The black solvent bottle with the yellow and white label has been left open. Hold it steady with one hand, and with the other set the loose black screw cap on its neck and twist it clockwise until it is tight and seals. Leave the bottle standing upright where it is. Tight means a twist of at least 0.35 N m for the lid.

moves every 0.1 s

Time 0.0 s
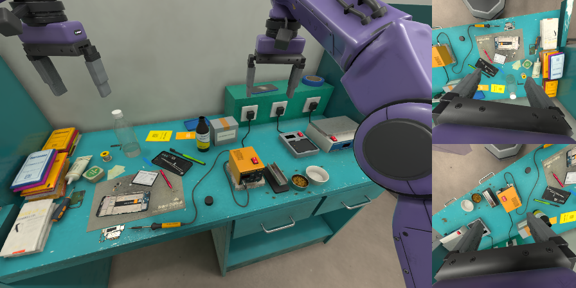C541 R537555356500600500400500505094e556533281 L429548340500600500400500505094e408527267

hold
R500497500e500497500 L500497500
R500491500e500492500 L500491500e500492500
R500485500e500486501 L500485499e500486500
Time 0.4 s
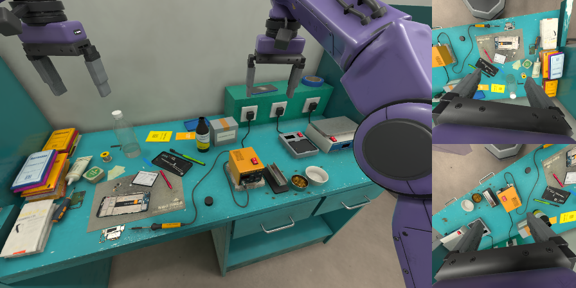C541 R537555356500600500400500505094e556534281 L429547340500600500400500505094e408528267

R500483500e500484500 L500484499e500484500
Re500488500 L500488499
R501494499 L501494500
hold
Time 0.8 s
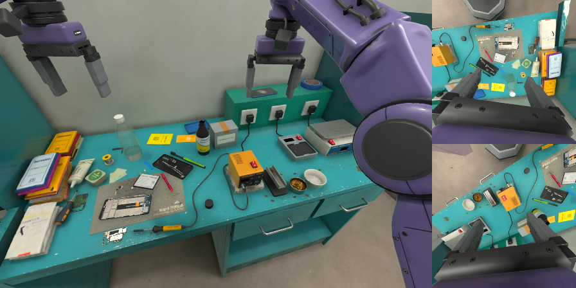C541 R537556356500600500400500505094e556534281 L429548340500600500400500505094e407527267

hold
R501499500
L500499499
hold
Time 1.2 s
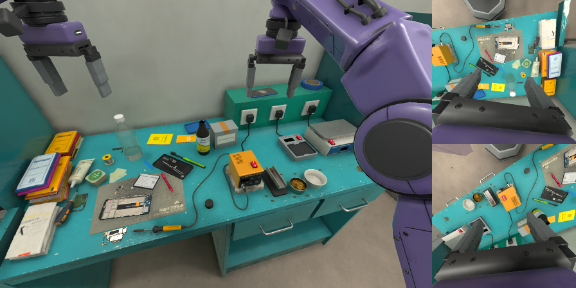C541 R537555356500600500400500505094e556533281 L429548340500600500400500505094e408527267

hold
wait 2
R500501499
R501504499499500500500
R503511499498501500500e507499500
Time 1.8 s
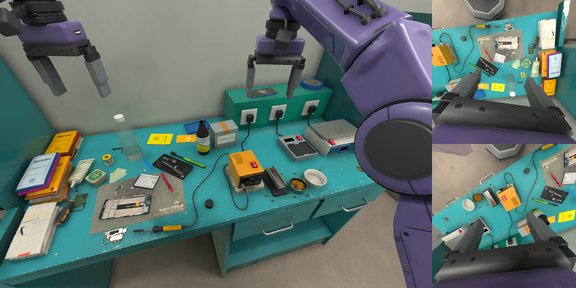C541 R537556356500600500400500505094e556533281 L429548340500600500400500505094e408527267

R504519498496501500500e514499501
R502526497495501501500e522498501
R499529495496499500500e527497500
R493526493499497500500e531497498
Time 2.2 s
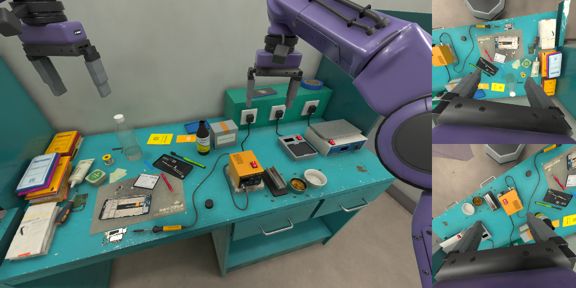C541 R538564355500600495400500506094e561533281 L429548340500600500400500505094e408527267

R487519492504494499500e534497497
R483509492509491500500e534497497
R481499492512490500500e533498495
R482492494513491501500e528499495
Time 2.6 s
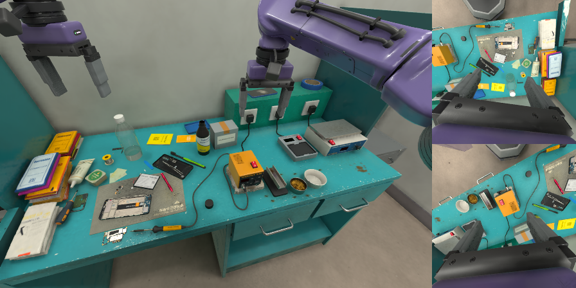C541 R533568353501600501400501499094e572532280 L429548340500600500400500505094e408527267

R486489495512493501500e521500496
R491491497509495501500e514500497
hold
hold
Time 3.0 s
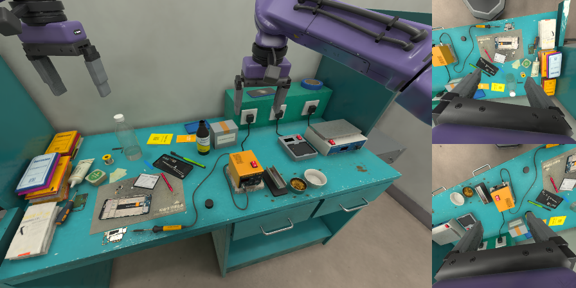C541 R530564352499599512400500492094e577532279 L429547340500600500400500505094e408527267

R500499500
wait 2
R495504497501498501462 L504506506502502500492
R491510494503496501500 L509515513505504500500
R482520490507492501500 L515530525510508499500
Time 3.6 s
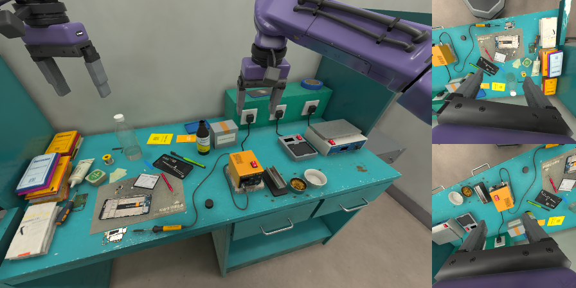C541 R528565351498599513400500490061e578532279 L429549342500600502400500507086e407528267

R476529487511488502500 L521541536515513498500
R469538483514485503500e529504494 L526550544520518496500
R466543481516482504500e530508497 L529554549525522494500
R464546480517481505500e528511499 L531554550528525492500
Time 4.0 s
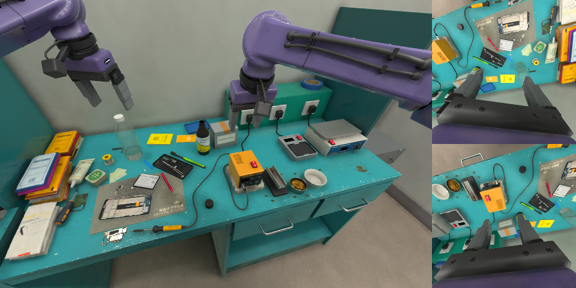C541 R520576347494596526403500477056e586532277 L436563354505598518403500522086e400536272

R464547480517481506500e524514502 L532552550530526489500
R465548481516481507500e521516504 L532550548530527487500
R467549481516481507500e519518506 L533548545529527485500
R469551483515481508500e517520508 L534548543527527483500
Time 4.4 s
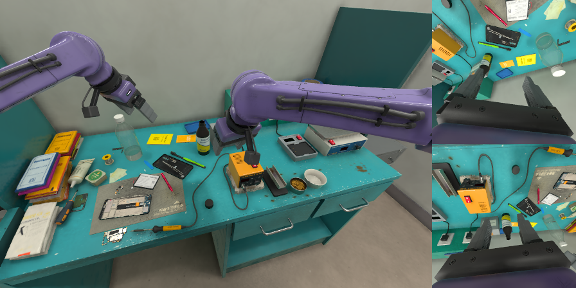C541 R510589342483591538408500460056e593537278 L445577367521589540411501546086e391550275

R471553484515481509500e515523510 L535547541526527482500
R474554486514481510500e513527513 L535548539523527481500
R476555487514481511500e514531514 L536549538521527480500
R479555489513481511500e515537516 L537552537518526480500
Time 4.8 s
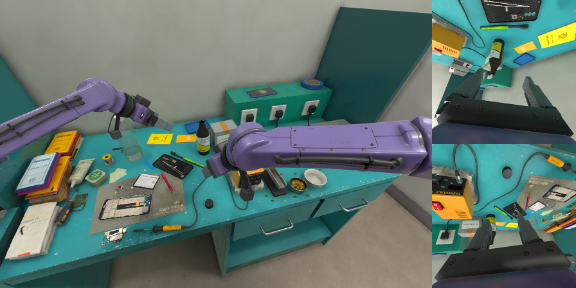C541 R501607337464580548420500440056e597544281 L457594381554568550431501573086e389565280

R482556490513481512500e516545516 L539556537514525482500
R486555492511482512500e518552515 L539558534510522486500
R490552494510484511500 L539558530506519491500
R494542496508487509500 L534550522503514495500
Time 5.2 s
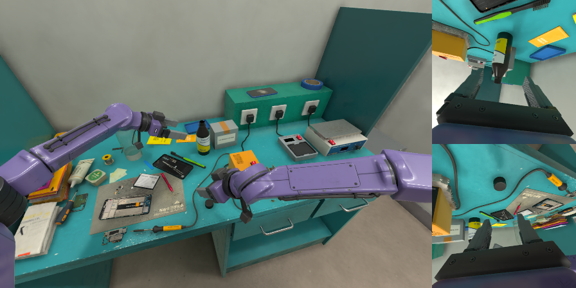C541 R495624333445568548433499425056e602559286 L469611392575552541452500588086e398581291

R497531498506490507500 L527538515
R499518499 L517523508
R500509499 L509511503
R500503500501499501500
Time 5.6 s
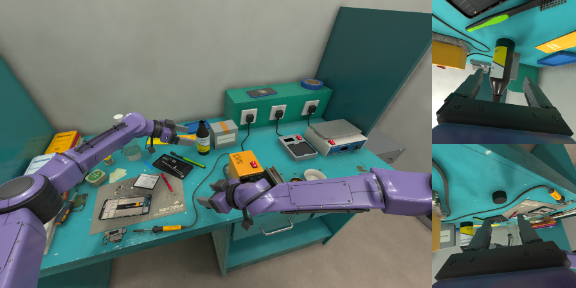C541 R494632333437562546440499420056e605568287 L476621396579550536459500591086e406587297

R501501500 L501501500500500500500
hold
hold
R501503499 L504502500
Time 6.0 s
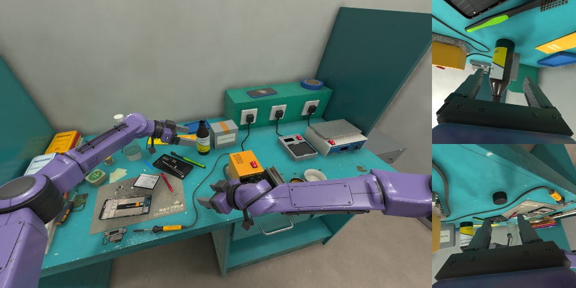C541 R494633333437562547440499420056e605569287 L476621396579550536459500591086e407587297

R501506499 L507504500
R501512499 L514508502500501500500
R502517499 L520511505
R502521499501500500500 L525515507
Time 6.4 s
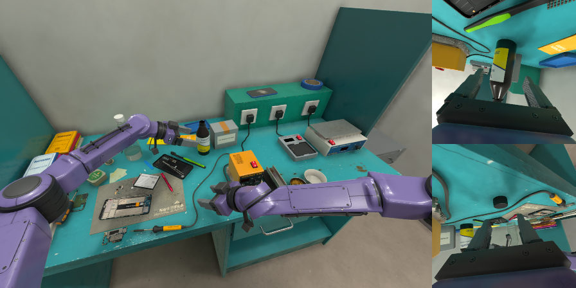C541 R495635333437562547440499420056e605571288 L479623397579550535459500591086e409588298

R502523499 L528517509
R501520499 L528517510
R500515500 L526515510
R500509500 L521512508
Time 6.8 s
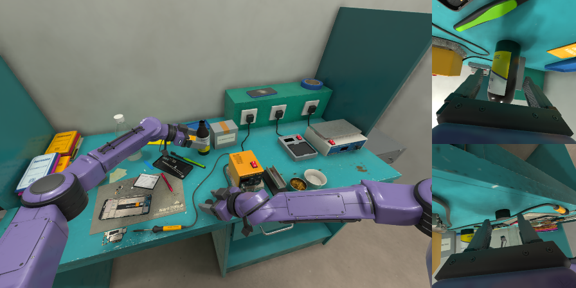C541 R495642333437561547440500420056e606577288 L488629400579550535460500592086e418590302

L516509506
L509505504
hold
hold
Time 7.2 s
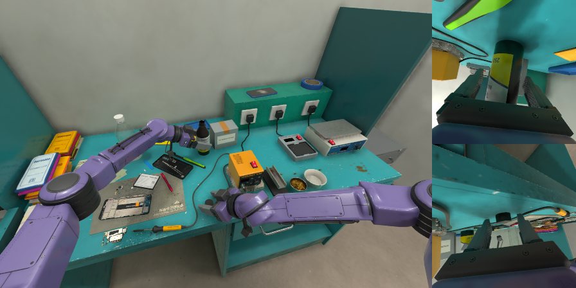C541 R495643333437561547440500420056e605578288 L492631401579550535460500591086e423592303

hold
hold
R500500499500500500460 L500500500500500500460
R500500498500500500460 L500500500500500500460
R500500498500500500460 L500500500500500500460
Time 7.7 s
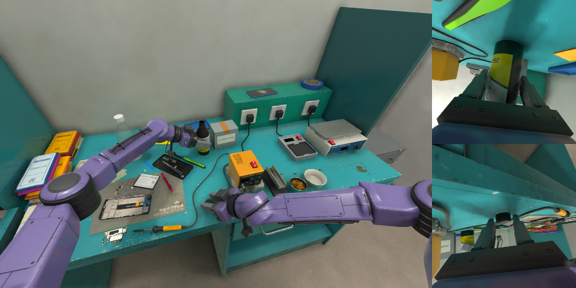C541 R495643333437562547440500420039e606578288 L492631402579550535459500591069e423592303

R500499499500501500471 L500500500500500501460
R499491501 L500500500500500500490
R496480505 L500500500500500500490
R489464515500502500500 L500500500500500500490
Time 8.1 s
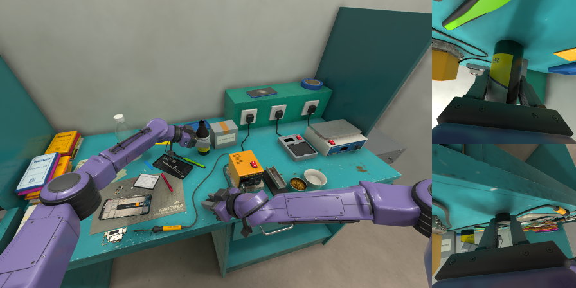C541 R495641333437562548440500420028e605577288 L492631402579550535460500591060e423592303

R481452528500503500500
R473446543500504499500
R468444555500504499500
R468446565500504500500
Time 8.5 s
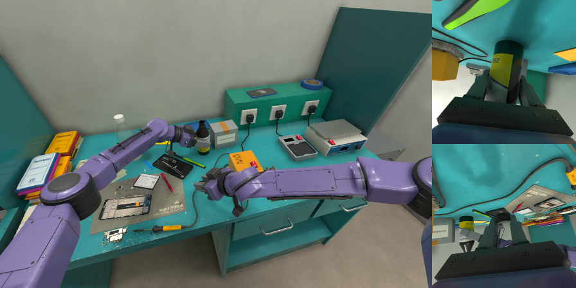C541 R488626344439562549437500422028e596564291 L492631402579550535459500591060e423592303

R472447571500504500500e450469508
R480449576501503501500e457489510
R488449578501503501500e465509513
R500451579e471522514
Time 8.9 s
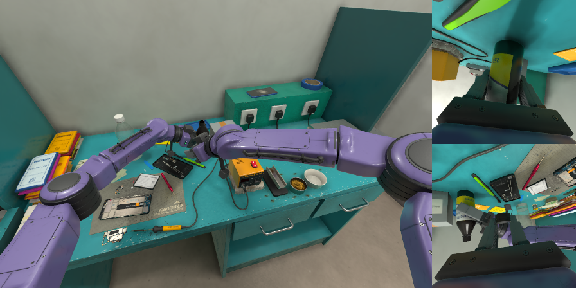C541 R480610366441562552434500425028e581557294 L492631402579550535460500591060e423591303

R511454579501502501500e471528514
R521461576e467530514
R526468571
R520482558500501500500
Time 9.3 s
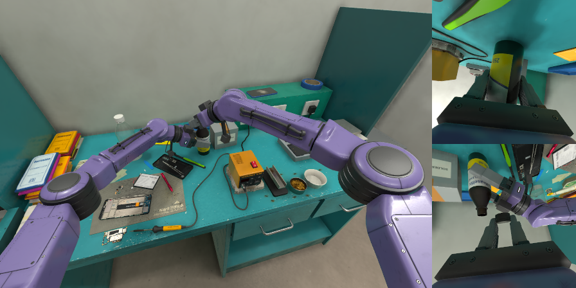C541 R482598387442562553433500425028e571566298 L492631402579550535459500591060e423591303

R510494544500502500500
R502506526
R500511513
R501512505
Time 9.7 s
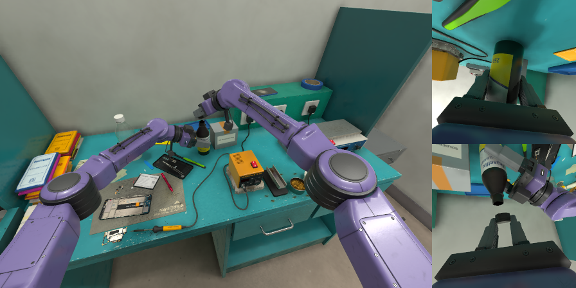C541 R485595401442562553433500426028e559570299 L492631402579550535460500591060e423591303

R502510502
hold
hold
hold
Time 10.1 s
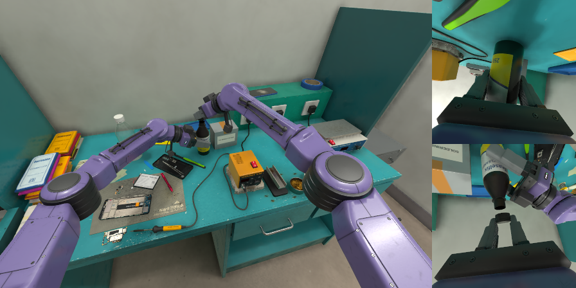C541 R485598402442562554432500427028e558571299 L492631402579550535460500591060e423592303

hold
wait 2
R501501500
R502503500
R503505500
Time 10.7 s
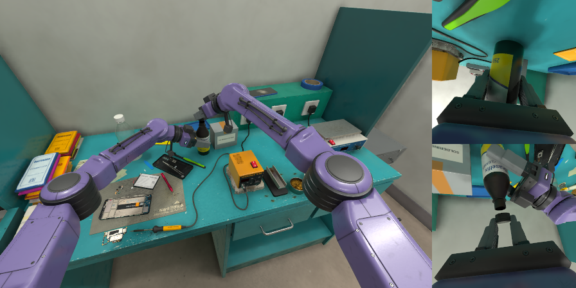C541 R485598402442562554432500427028e558572299 L492631402579550535460500591060e423592303

R503506500
R502507500
R501507500
R500506500
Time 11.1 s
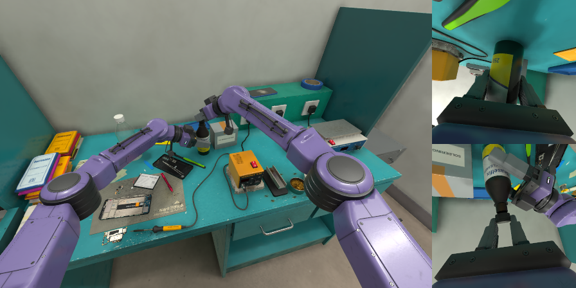C541 R486600402442562554432500427028e559572299 L492631402579550535460500591060e423592303

R500506500
R500506500
R500506499
R500506499
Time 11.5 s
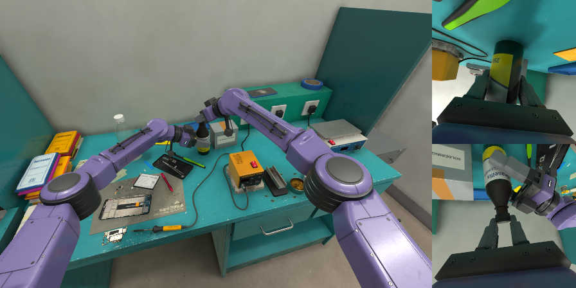C541 R486602402442562554432501427028e559573300 L492631402579550535460500591060e423592303

R501505499
R501504500
R501503500
R501503500
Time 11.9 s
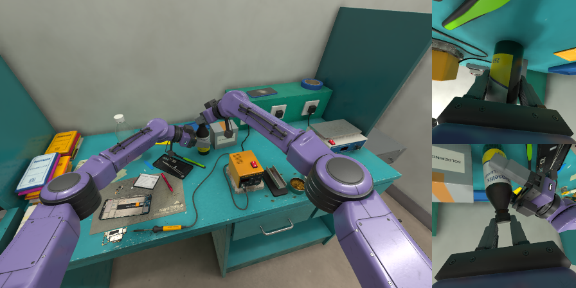C541 R486604402442562554432501427028e560574300 L492631402579550535460500591060e423591303

R500503500
R500504500
R500500500
hold
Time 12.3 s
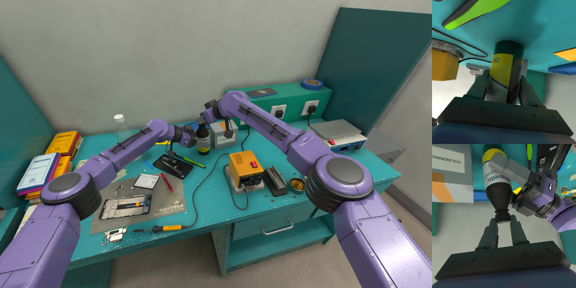C541 R486604402442561554432500427028e560574300 L492631402579550535460500591060e423592303

hold
hold
hold
hold
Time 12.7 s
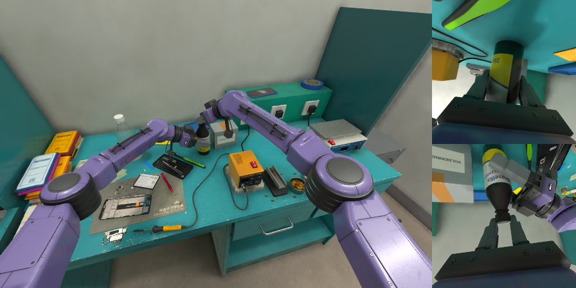C541 R486603402442562554432500427028e560574300 L492631402579550535460500591060e423592303

R500500500500504500500
R501500501500508500500
R501500501500516500500
R502500501500522500500
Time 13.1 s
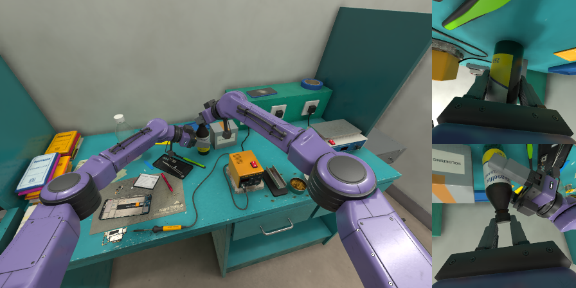C541 R486604402446562557427500431028e561572299 L492631402579550535460500591060e423592303

R502500501500527500500
R503501501500530500500
R503501501500531500500
R504501501500532500500e466483490
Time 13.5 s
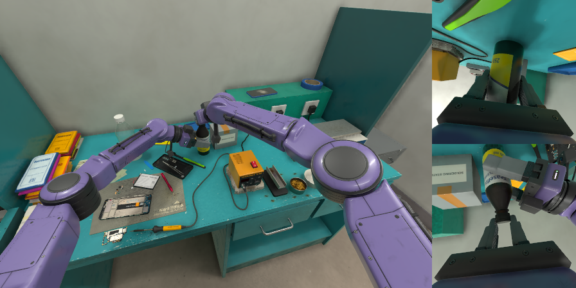C541 R487604402466562571410500456028e556562297 L491631402579550535460500591060e423592303

R504501501500531500500
R504500501500530500500
R503500501500525500500
R502500500500520500500
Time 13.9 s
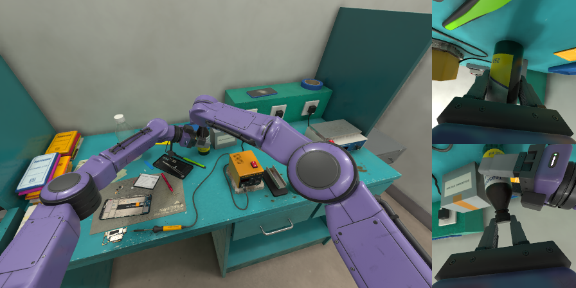C541 R488604403487562578401500483028e545561294 L492631402579550535460500591060e423592303

hold
hold
R501500500500503500500
R501500500500501500500
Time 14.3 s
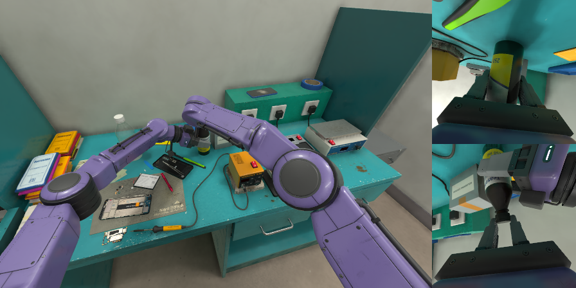C541 R488604403498562579400500497028e541563293 L492631402579550535460500591060e423592303

hold
hold
R500500500500494500513
R499500500500486500500
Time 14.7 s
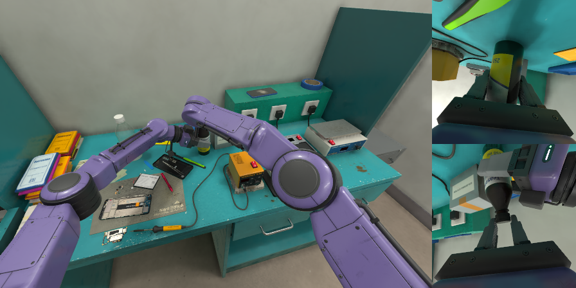C541 R488604403498562579400500497042e541563293 L492631402579550535460500591060e423592303

R498500499500475500500
R497500498500466500500
R497500497500460501500
R496499497500457501500
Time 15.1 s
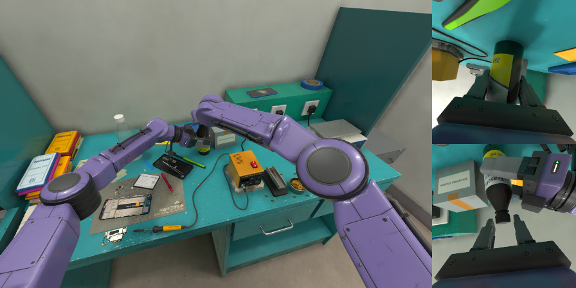C541 R487604402474562574406501467041e553560296 L492631402579550535460500591060e423592303

R497498498500456501500
R498497499501457501500
R500498499501463501500
R501500498501470501500
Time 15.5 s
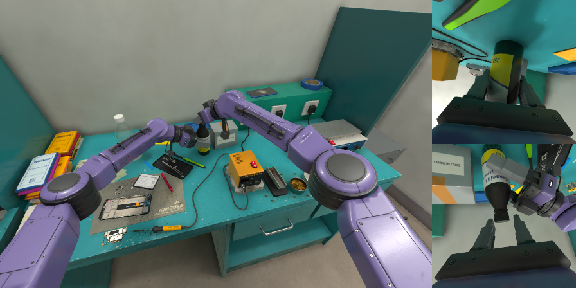C541 R486603402445562555429500429041e559572299 L492631402579550535460500591060e423591303

R500502498501481501500
R500502498
hold
hold
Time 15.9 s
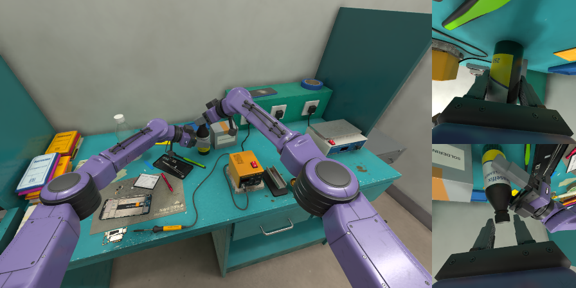C541 R486604401436562546442500419041e555576299 L492631402579550535460500591060e423592303

R500499500500499500500
hold
hold
R501500500
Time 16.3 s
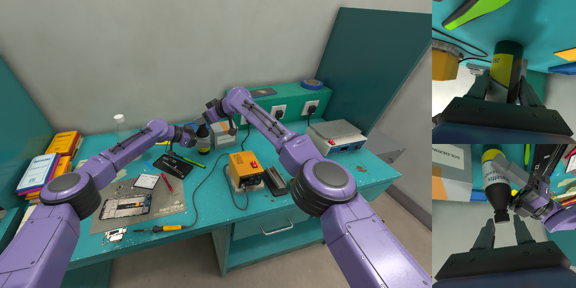C541 R486604401435562545443500418041e554576299 L492631402579550535460500591060e423592303

R501500500500501500460
R501499501500504500500
R500500500500508500500
R501500501500516500500e524489502
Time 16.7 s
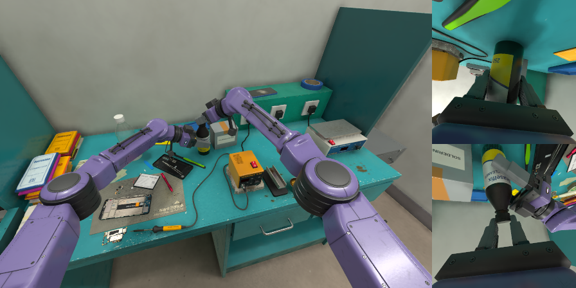C541 R486604402437562547440500420028e556575299 L492631402579550535460500591060e423592303

R502500501500522500500
R502500501500527500500
R503500501500530500500
R503501501500531500500e489468492
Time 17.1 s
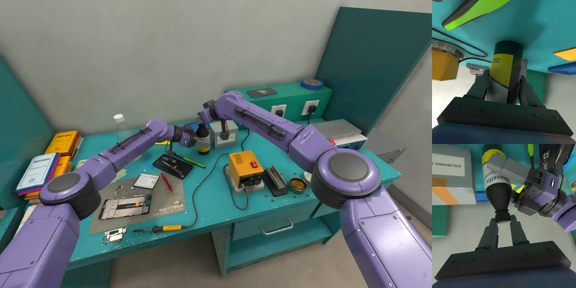C541 R486604402451562562422500438028e561568299 L491631402579550535460500591059e423592303

R503501501500532500500
R504501501500531500500
R504501501500530500500
R504500501500525500500
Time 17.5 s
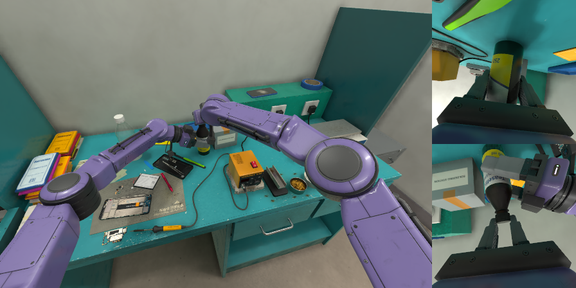C541 R487604403474562574406500467028e553560296 L492631402579550535460500591059e423592303

R503500500500520500500
R502500500
hold
hold
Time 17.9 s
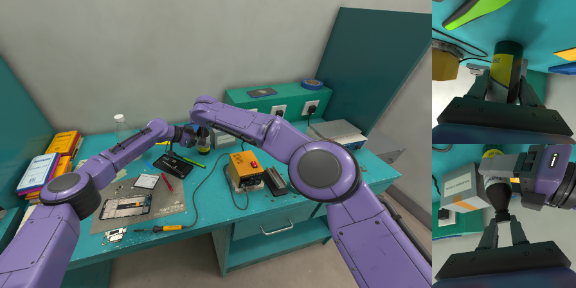C541 R488604403487562578401500483028e547559294 L492631402579550535460500592059e423592303

R500500500500501500500
hold
hold
R500500499500493499513
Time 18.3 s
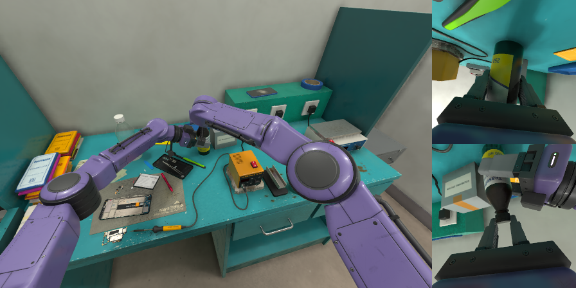C541 R488604403487562578401500484028e546560294 L492631402579550535460500591059e423592303

R499501499500484499500
R498501499500471499500
R497500498500461500500
R496499498500455500500
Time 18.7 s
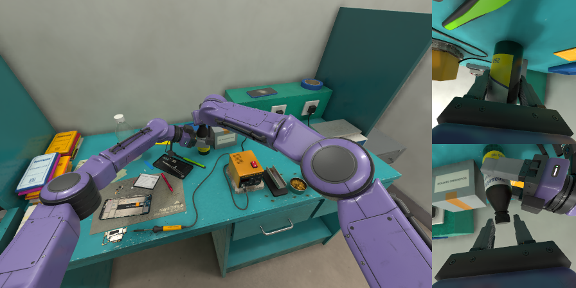C541 R487604402474562574406501467041e554561296 L492631402579550535460500591059e423591303

R497497498501453501500
R499497499501458501500
R501499499501466502500
R500501498501478501500
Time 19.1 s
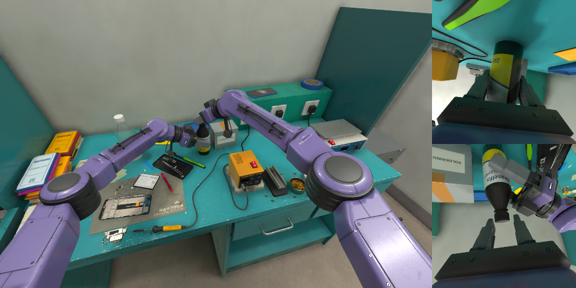C541 R486603402441562552434500425041e558573299 L492631402579550535460500591059e423591303

R500502498501488501500
hold
hold
hold
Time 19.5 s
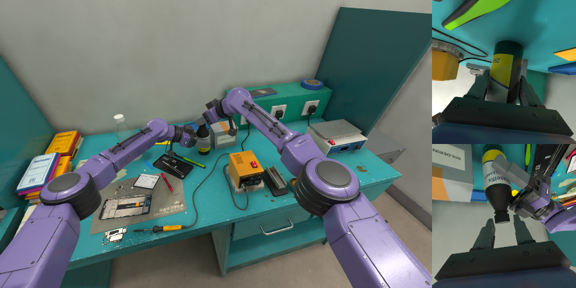C541 R486604401436561546442501418041e555576299 L492631402579550535460500591059e423591303

hold
R500499501500504500460
R500499501500508500500
R500500501500516500500e521489501
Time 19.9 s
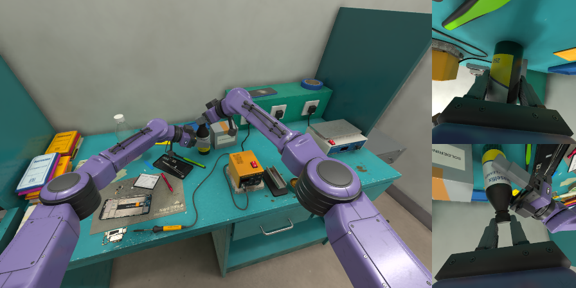C541 R486604401436561547441501419029e556575299 L492631402579550535460500591059e423592303

R502500501500522500500
R502500500500527500500
R502500500500530500500
R503500500500531500500
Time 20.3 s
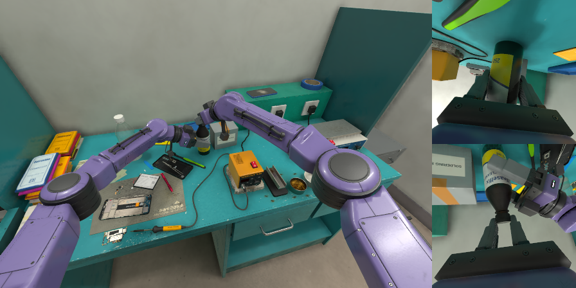C541 R486604402452562562421501438028e561568299 L491631402579550535460500591059e423592303

R503501500500532501500
R504501501499531501500e469479490
R504500501499530500500e465489490
R503500501499525500500e468498493
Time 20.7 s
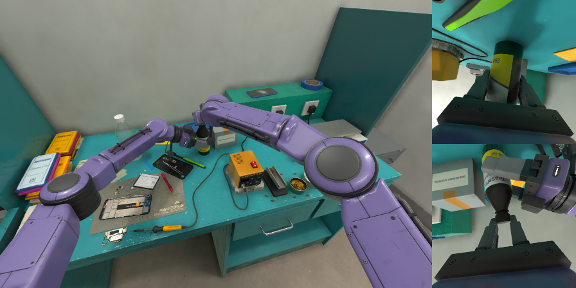C541 R487604403474561575406500467028e553560296 L492631402579550535460500591059e423592303

R502500500500520500500
hold
hold
hold
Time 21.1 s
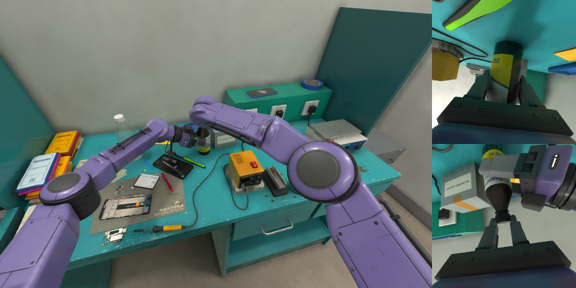C541 R488604403487561578401500484028e547560294 L492631402579550535460500591059e423592303

hold
hold
R499500499499493500513
R499500499499485500500
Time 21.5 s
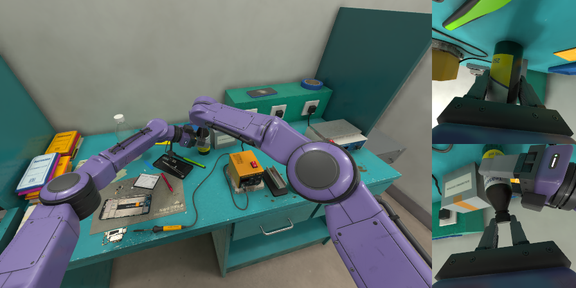C541 R488604402487561578401500483037e547560294 L492631402579550535460500591059e423592303

R498500499499472500500
R497500498500462500500
R497499498500455500500
R497497498501453500500
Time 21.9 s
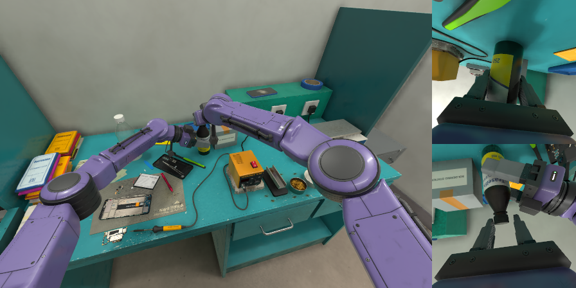C541 R486604402466563570410500457041e557563298 L492631402579550535460500591059e423591303

R500497499501458501500
R501499499501465501500
R501501499501477501500
hold
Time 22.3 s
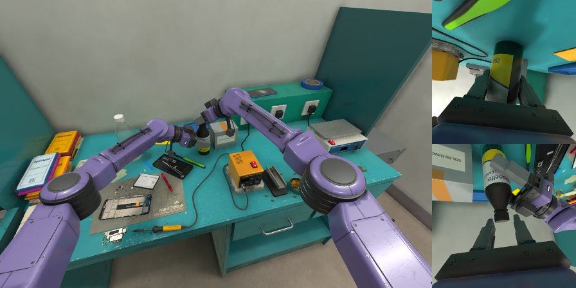C541 R486603402440562550437500423041e556575299 L492631402579550535460500591059e423591303

hold
R500501499
hold
hold
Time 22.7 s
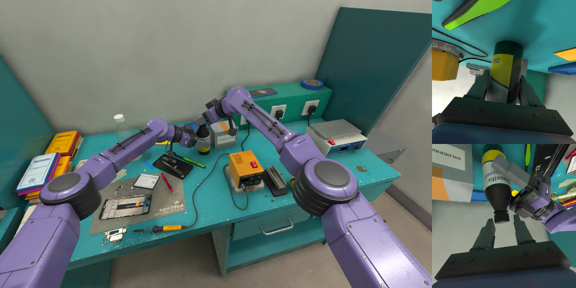C541 R486604401436562546442501418041e554576299 L492631402579550535460500591059e423591303

hold
R500499501500504500460
R501499501500508500500
R500500501500516500500
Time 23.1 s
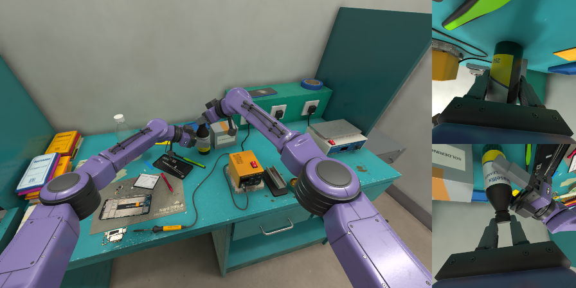C541 R486604401437562547441501419029e556575299 L492631402579550535459500591059e423592303

R501500501500522501500e521481500
R502500500500527501500
R502500500500530501500
R503500500500531500500
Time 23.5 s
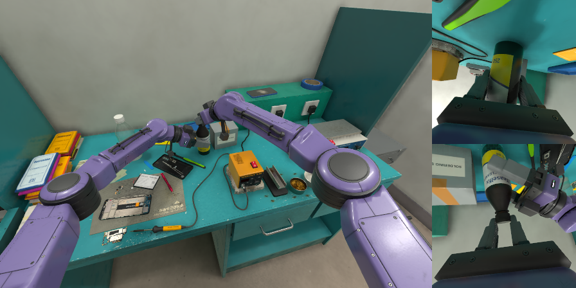C541 R486604402452562562421501438029e561568299 L491631402579550535460500591059e422592303

R503500500499532500500e475472490
R503500501499531500500
R503500501500530500500
R503500500500525500500
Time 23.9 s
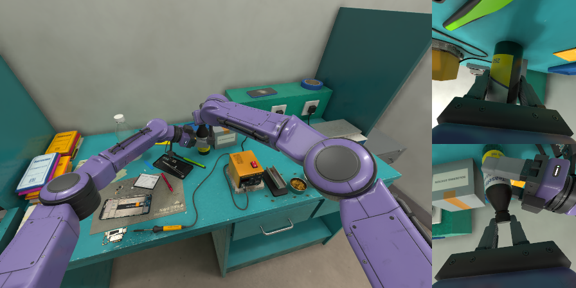C541 R487604402475562574405500468029e552560296 L491631402579550535460500591059e423592303

R502500500500520500500
hold
hold
hold
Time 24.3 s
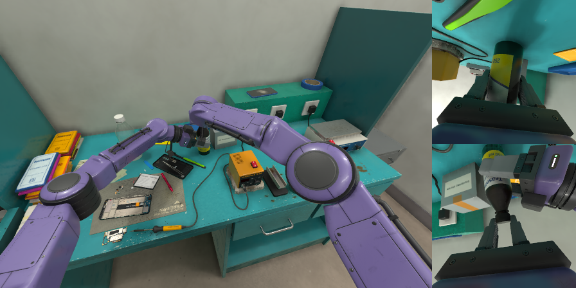C541 R488604403488562578401500484029e546560294 L492631402579550535460500591059e423592303

R500500499500501500500
hold
hold
hold
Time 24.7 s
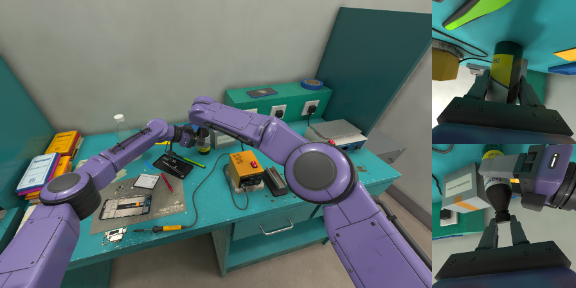C541 R488604403488562578401500485029e545560294 L492631402579550535460500591059e423592303

R500500499499492500513
R499500499499484501500
R498500499499471501500
R498500498500461501500
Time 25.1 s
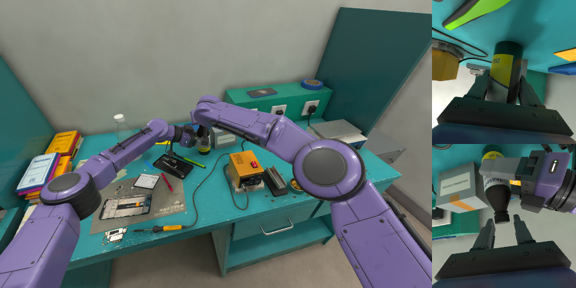C541 R487604402482562576403500476042e551560295 L492631402579550535460500591059e423591303

R497499498500454500500
R498497498501452500500
R500497499501457501500
R501499499501466502500
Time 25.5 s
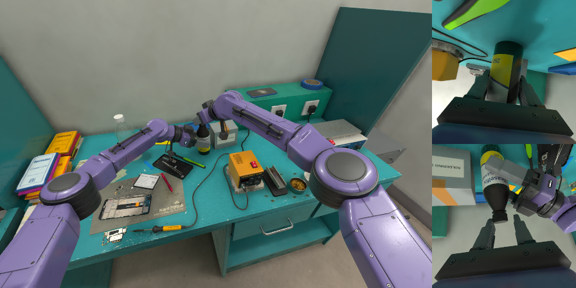C541 R486604401446563556428500431042e559571299 L492631402579550535460500591059e423591303

R501501498501477502500
R500502498501488501500
R500501499
hold
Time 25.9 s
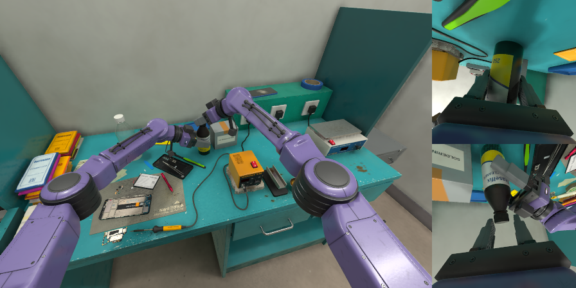C541 R486604401435562545443499418042e554576299 L492631402579550535460500591059e423591303

hold
hold
R501499501500504500460
R501499501500508500460
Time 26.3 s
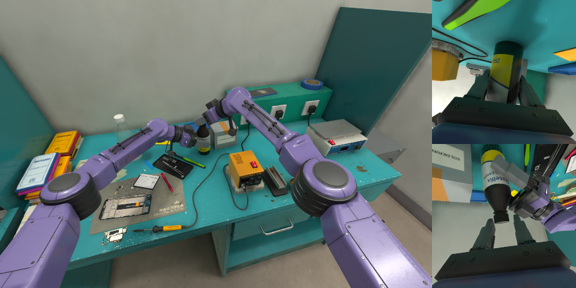C541 R486604401436562545442500418042e554576299 L492631402579550535460500591059e423591303

R501499501500516500460
R501500500500522500490e523481501
R502500500500527500490
R502501500500530500490
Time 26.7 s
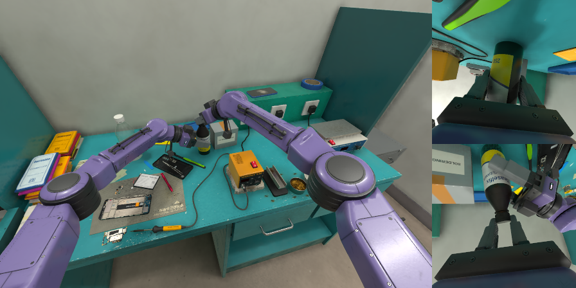C541 R486604402446562557427500432029e561571299 L491631402579550535460500592059e423592303

R502501500500531500500
R503501500499532500500
R503501501499531500500
R504501501499530500500e465487490
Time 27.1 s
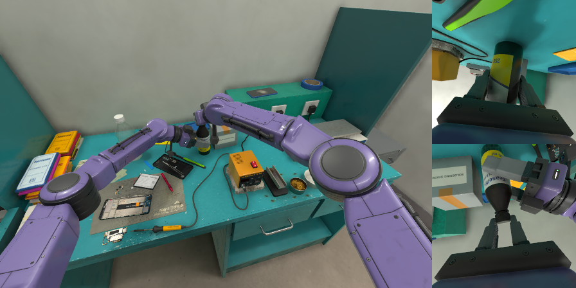C541 R487604402468562572409500459029e555561297 L491631402579550535460500592059e423592303

R503501500500525500500e469495493
R502500500500520500500
hold
hold
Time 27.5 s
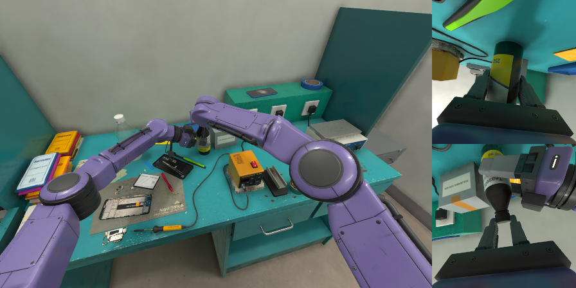C541 R488604403486561578402500482029e547559294 L492631402579550535460500591059e423592303

hold
hold
hold
R500501499499493500513
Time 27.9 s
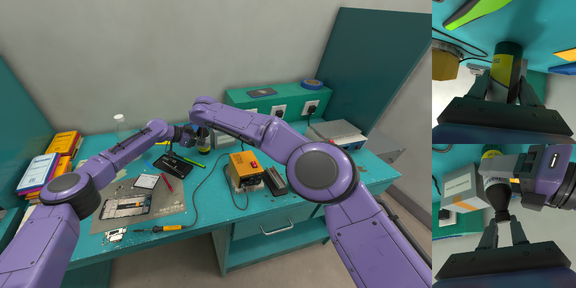C541 R488604403487561578401500484029e546560294 L492631402579550535460500591059e423592303

R499501498499485499500
R498501498499472500500
R497500498500462500500
R497499498500455500500
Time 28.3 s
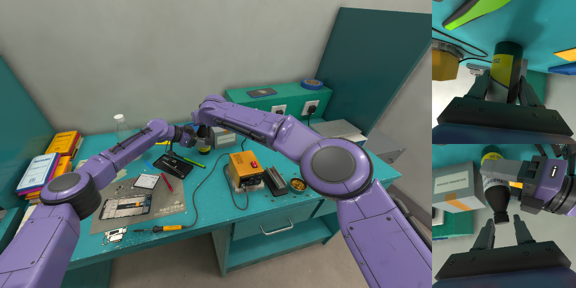C541 R487605402470563572408500462042e554561296 L492631402579550535460500591059e423591303

R498498498501453500500
R500497499501458501500
R501499499501466502500
R501501498501477501500
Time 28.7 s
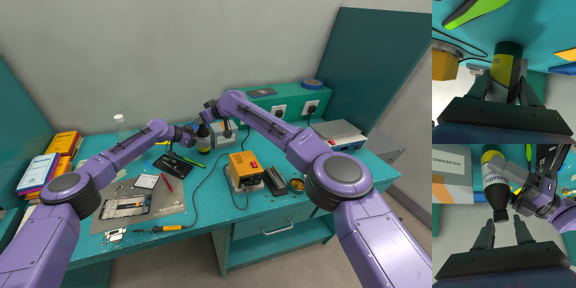C541 R486604401442563551434500425042e558573299 L492631402579550535460500591059e423591303

hold
hold
hold
R500500500
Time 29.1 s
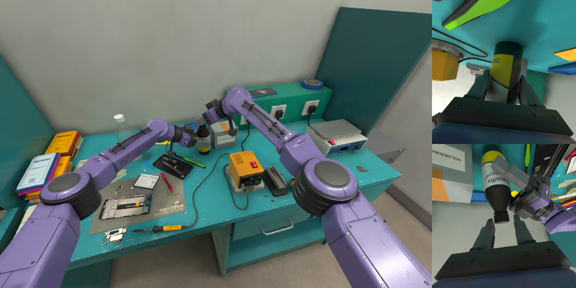C541 R486604401436562545443500418042e554576299 L492631402579550535460500591059e423592303

hold
hold
hold
R501499501500504500460
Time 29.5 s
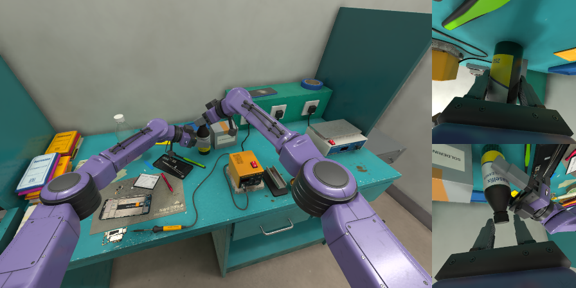C541 R486604401436562545443500418042e554576299 L492631402579550535460500591059e423591303

R501499501500509500460
R500500500500516500472
R501500501500522500500e521482500
R502500500500527501500
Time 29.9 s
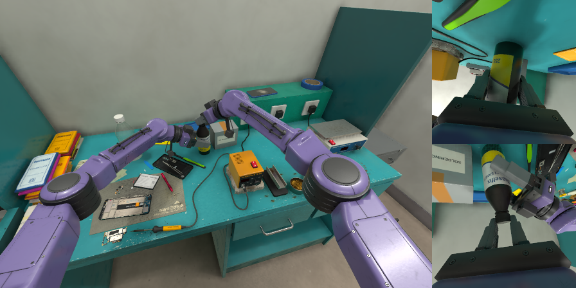C541 R486604402443562554432501427029e559572299 L491631402579550535460500591059e423592303

R502500500500530501500
R503501500500531501500
R503501500499532501500
R503501500499531500500
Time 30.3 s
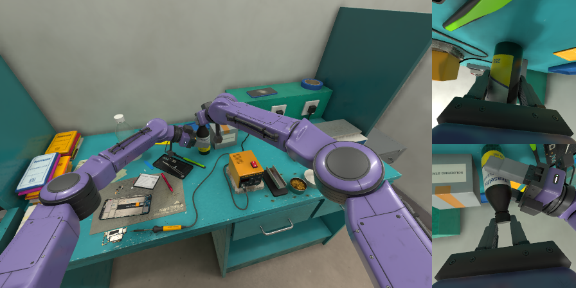C541 R487604402462562569412501452029e558563297 L491631402579550535460500592059e423592303

R503501501499531500500
R502501501499526500500
R501500500500521501500
L502500502500498501490
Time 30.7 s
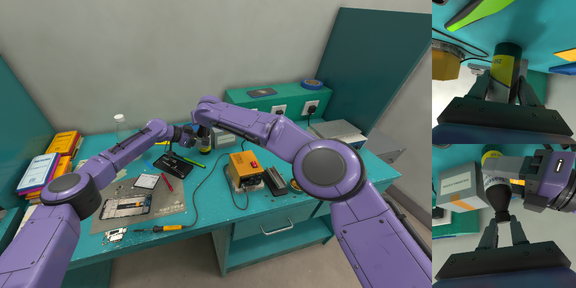C541 R488604403481562576403501476029e548559295 L491631401580550534461500592058e423592303

R500500499500508501500
hold
hold
hold
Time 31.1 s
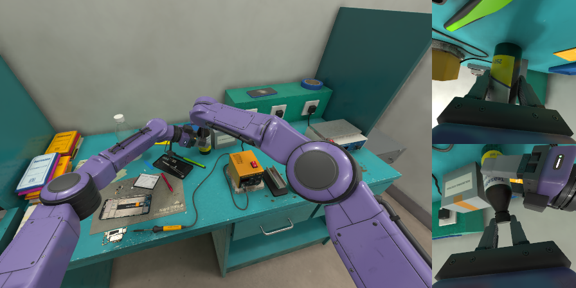C541 R488604403487561578401501483029e546559294 L491631401580550534461500592057e423592303

hold
hold
hold
L500500500500500500500
hold
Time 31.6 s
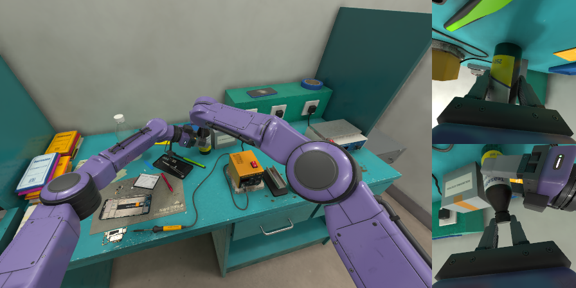C541 R488604403487561578401501483029e546559294 L491631401580550534461500592057e423592303

hold
hold
R499500499499501501528 L501500500500499500529
hold
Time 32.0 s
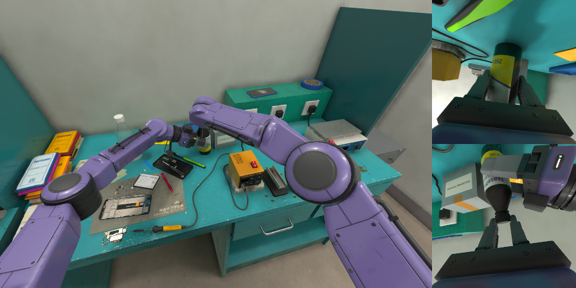C541 R488604402488561578401501484030e545559294 L491631401580550533462500592072e423592303

hold
hold
R501498499
R501494497
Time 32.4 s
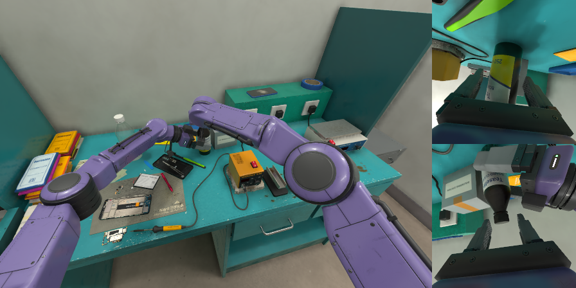C541 R488604402488562578401500485057e545559294 L491631401580550534461500592086e423592303

R503488494 L498499499
R505481488 L493497497500499500500
R508476483 L485493494
R511476477 L475488490
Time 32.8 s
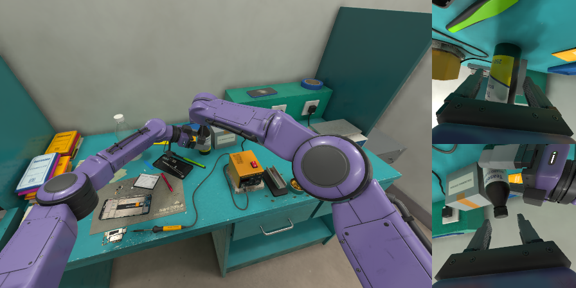C541 R489600400488562578401500485057e548553292 L490631401580550534460500592086e420591302

R513478473 L467484486500499500500
R514482470 L463480484
R514486470e521467483 L464479484
R512490474 L470480487
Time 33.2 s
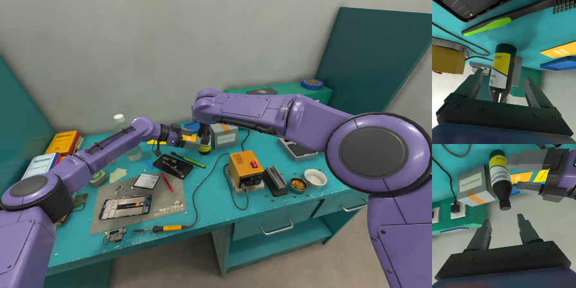C541 R493594391488562578401500485057e554541287 L479625396579550535459500591086e409588298

R509493481 L478484490
hold
L494495497
hold
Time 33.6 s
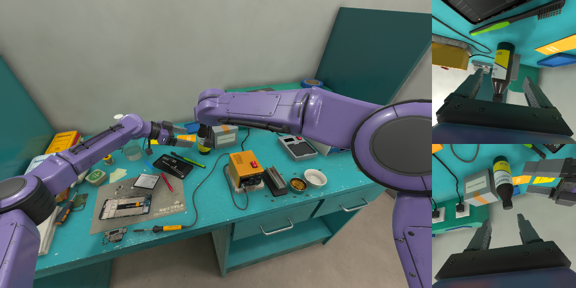C541 R495592387488562578401500485057e557537284 L474621394579550535459500591086e404586295

hold
hold
hold
hold
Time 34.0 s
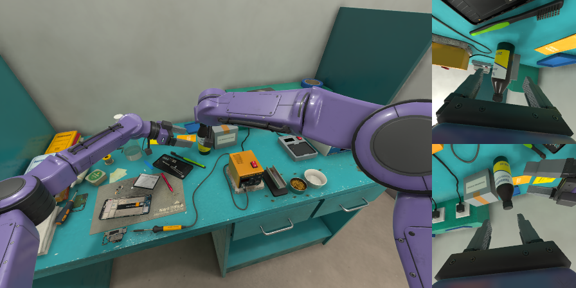C541 R495592387488562578401500485057e557537284 L473621394579550535459500591086e404586295

hold
hold
hold
hold
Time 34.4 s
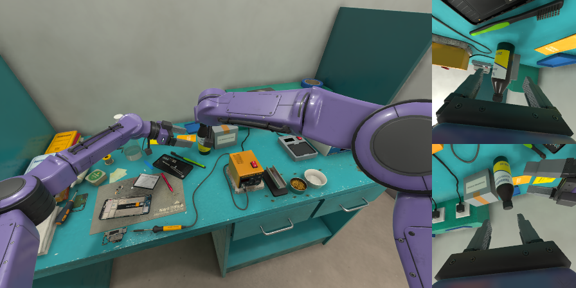C541 R495592387488562578401500485057e557537284 L473621394579550535460500591086e404586295

hold
hold
hold
hold
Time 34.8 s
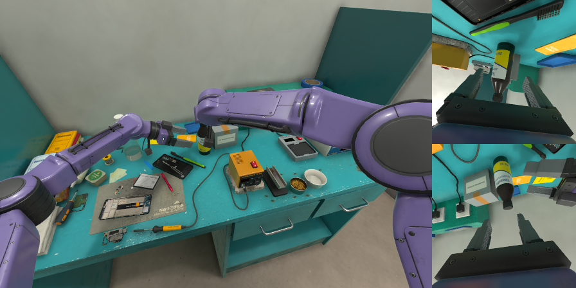C541 R495592387488562578401500485057e557537284 L473621394579550535460500591086e404586295

done
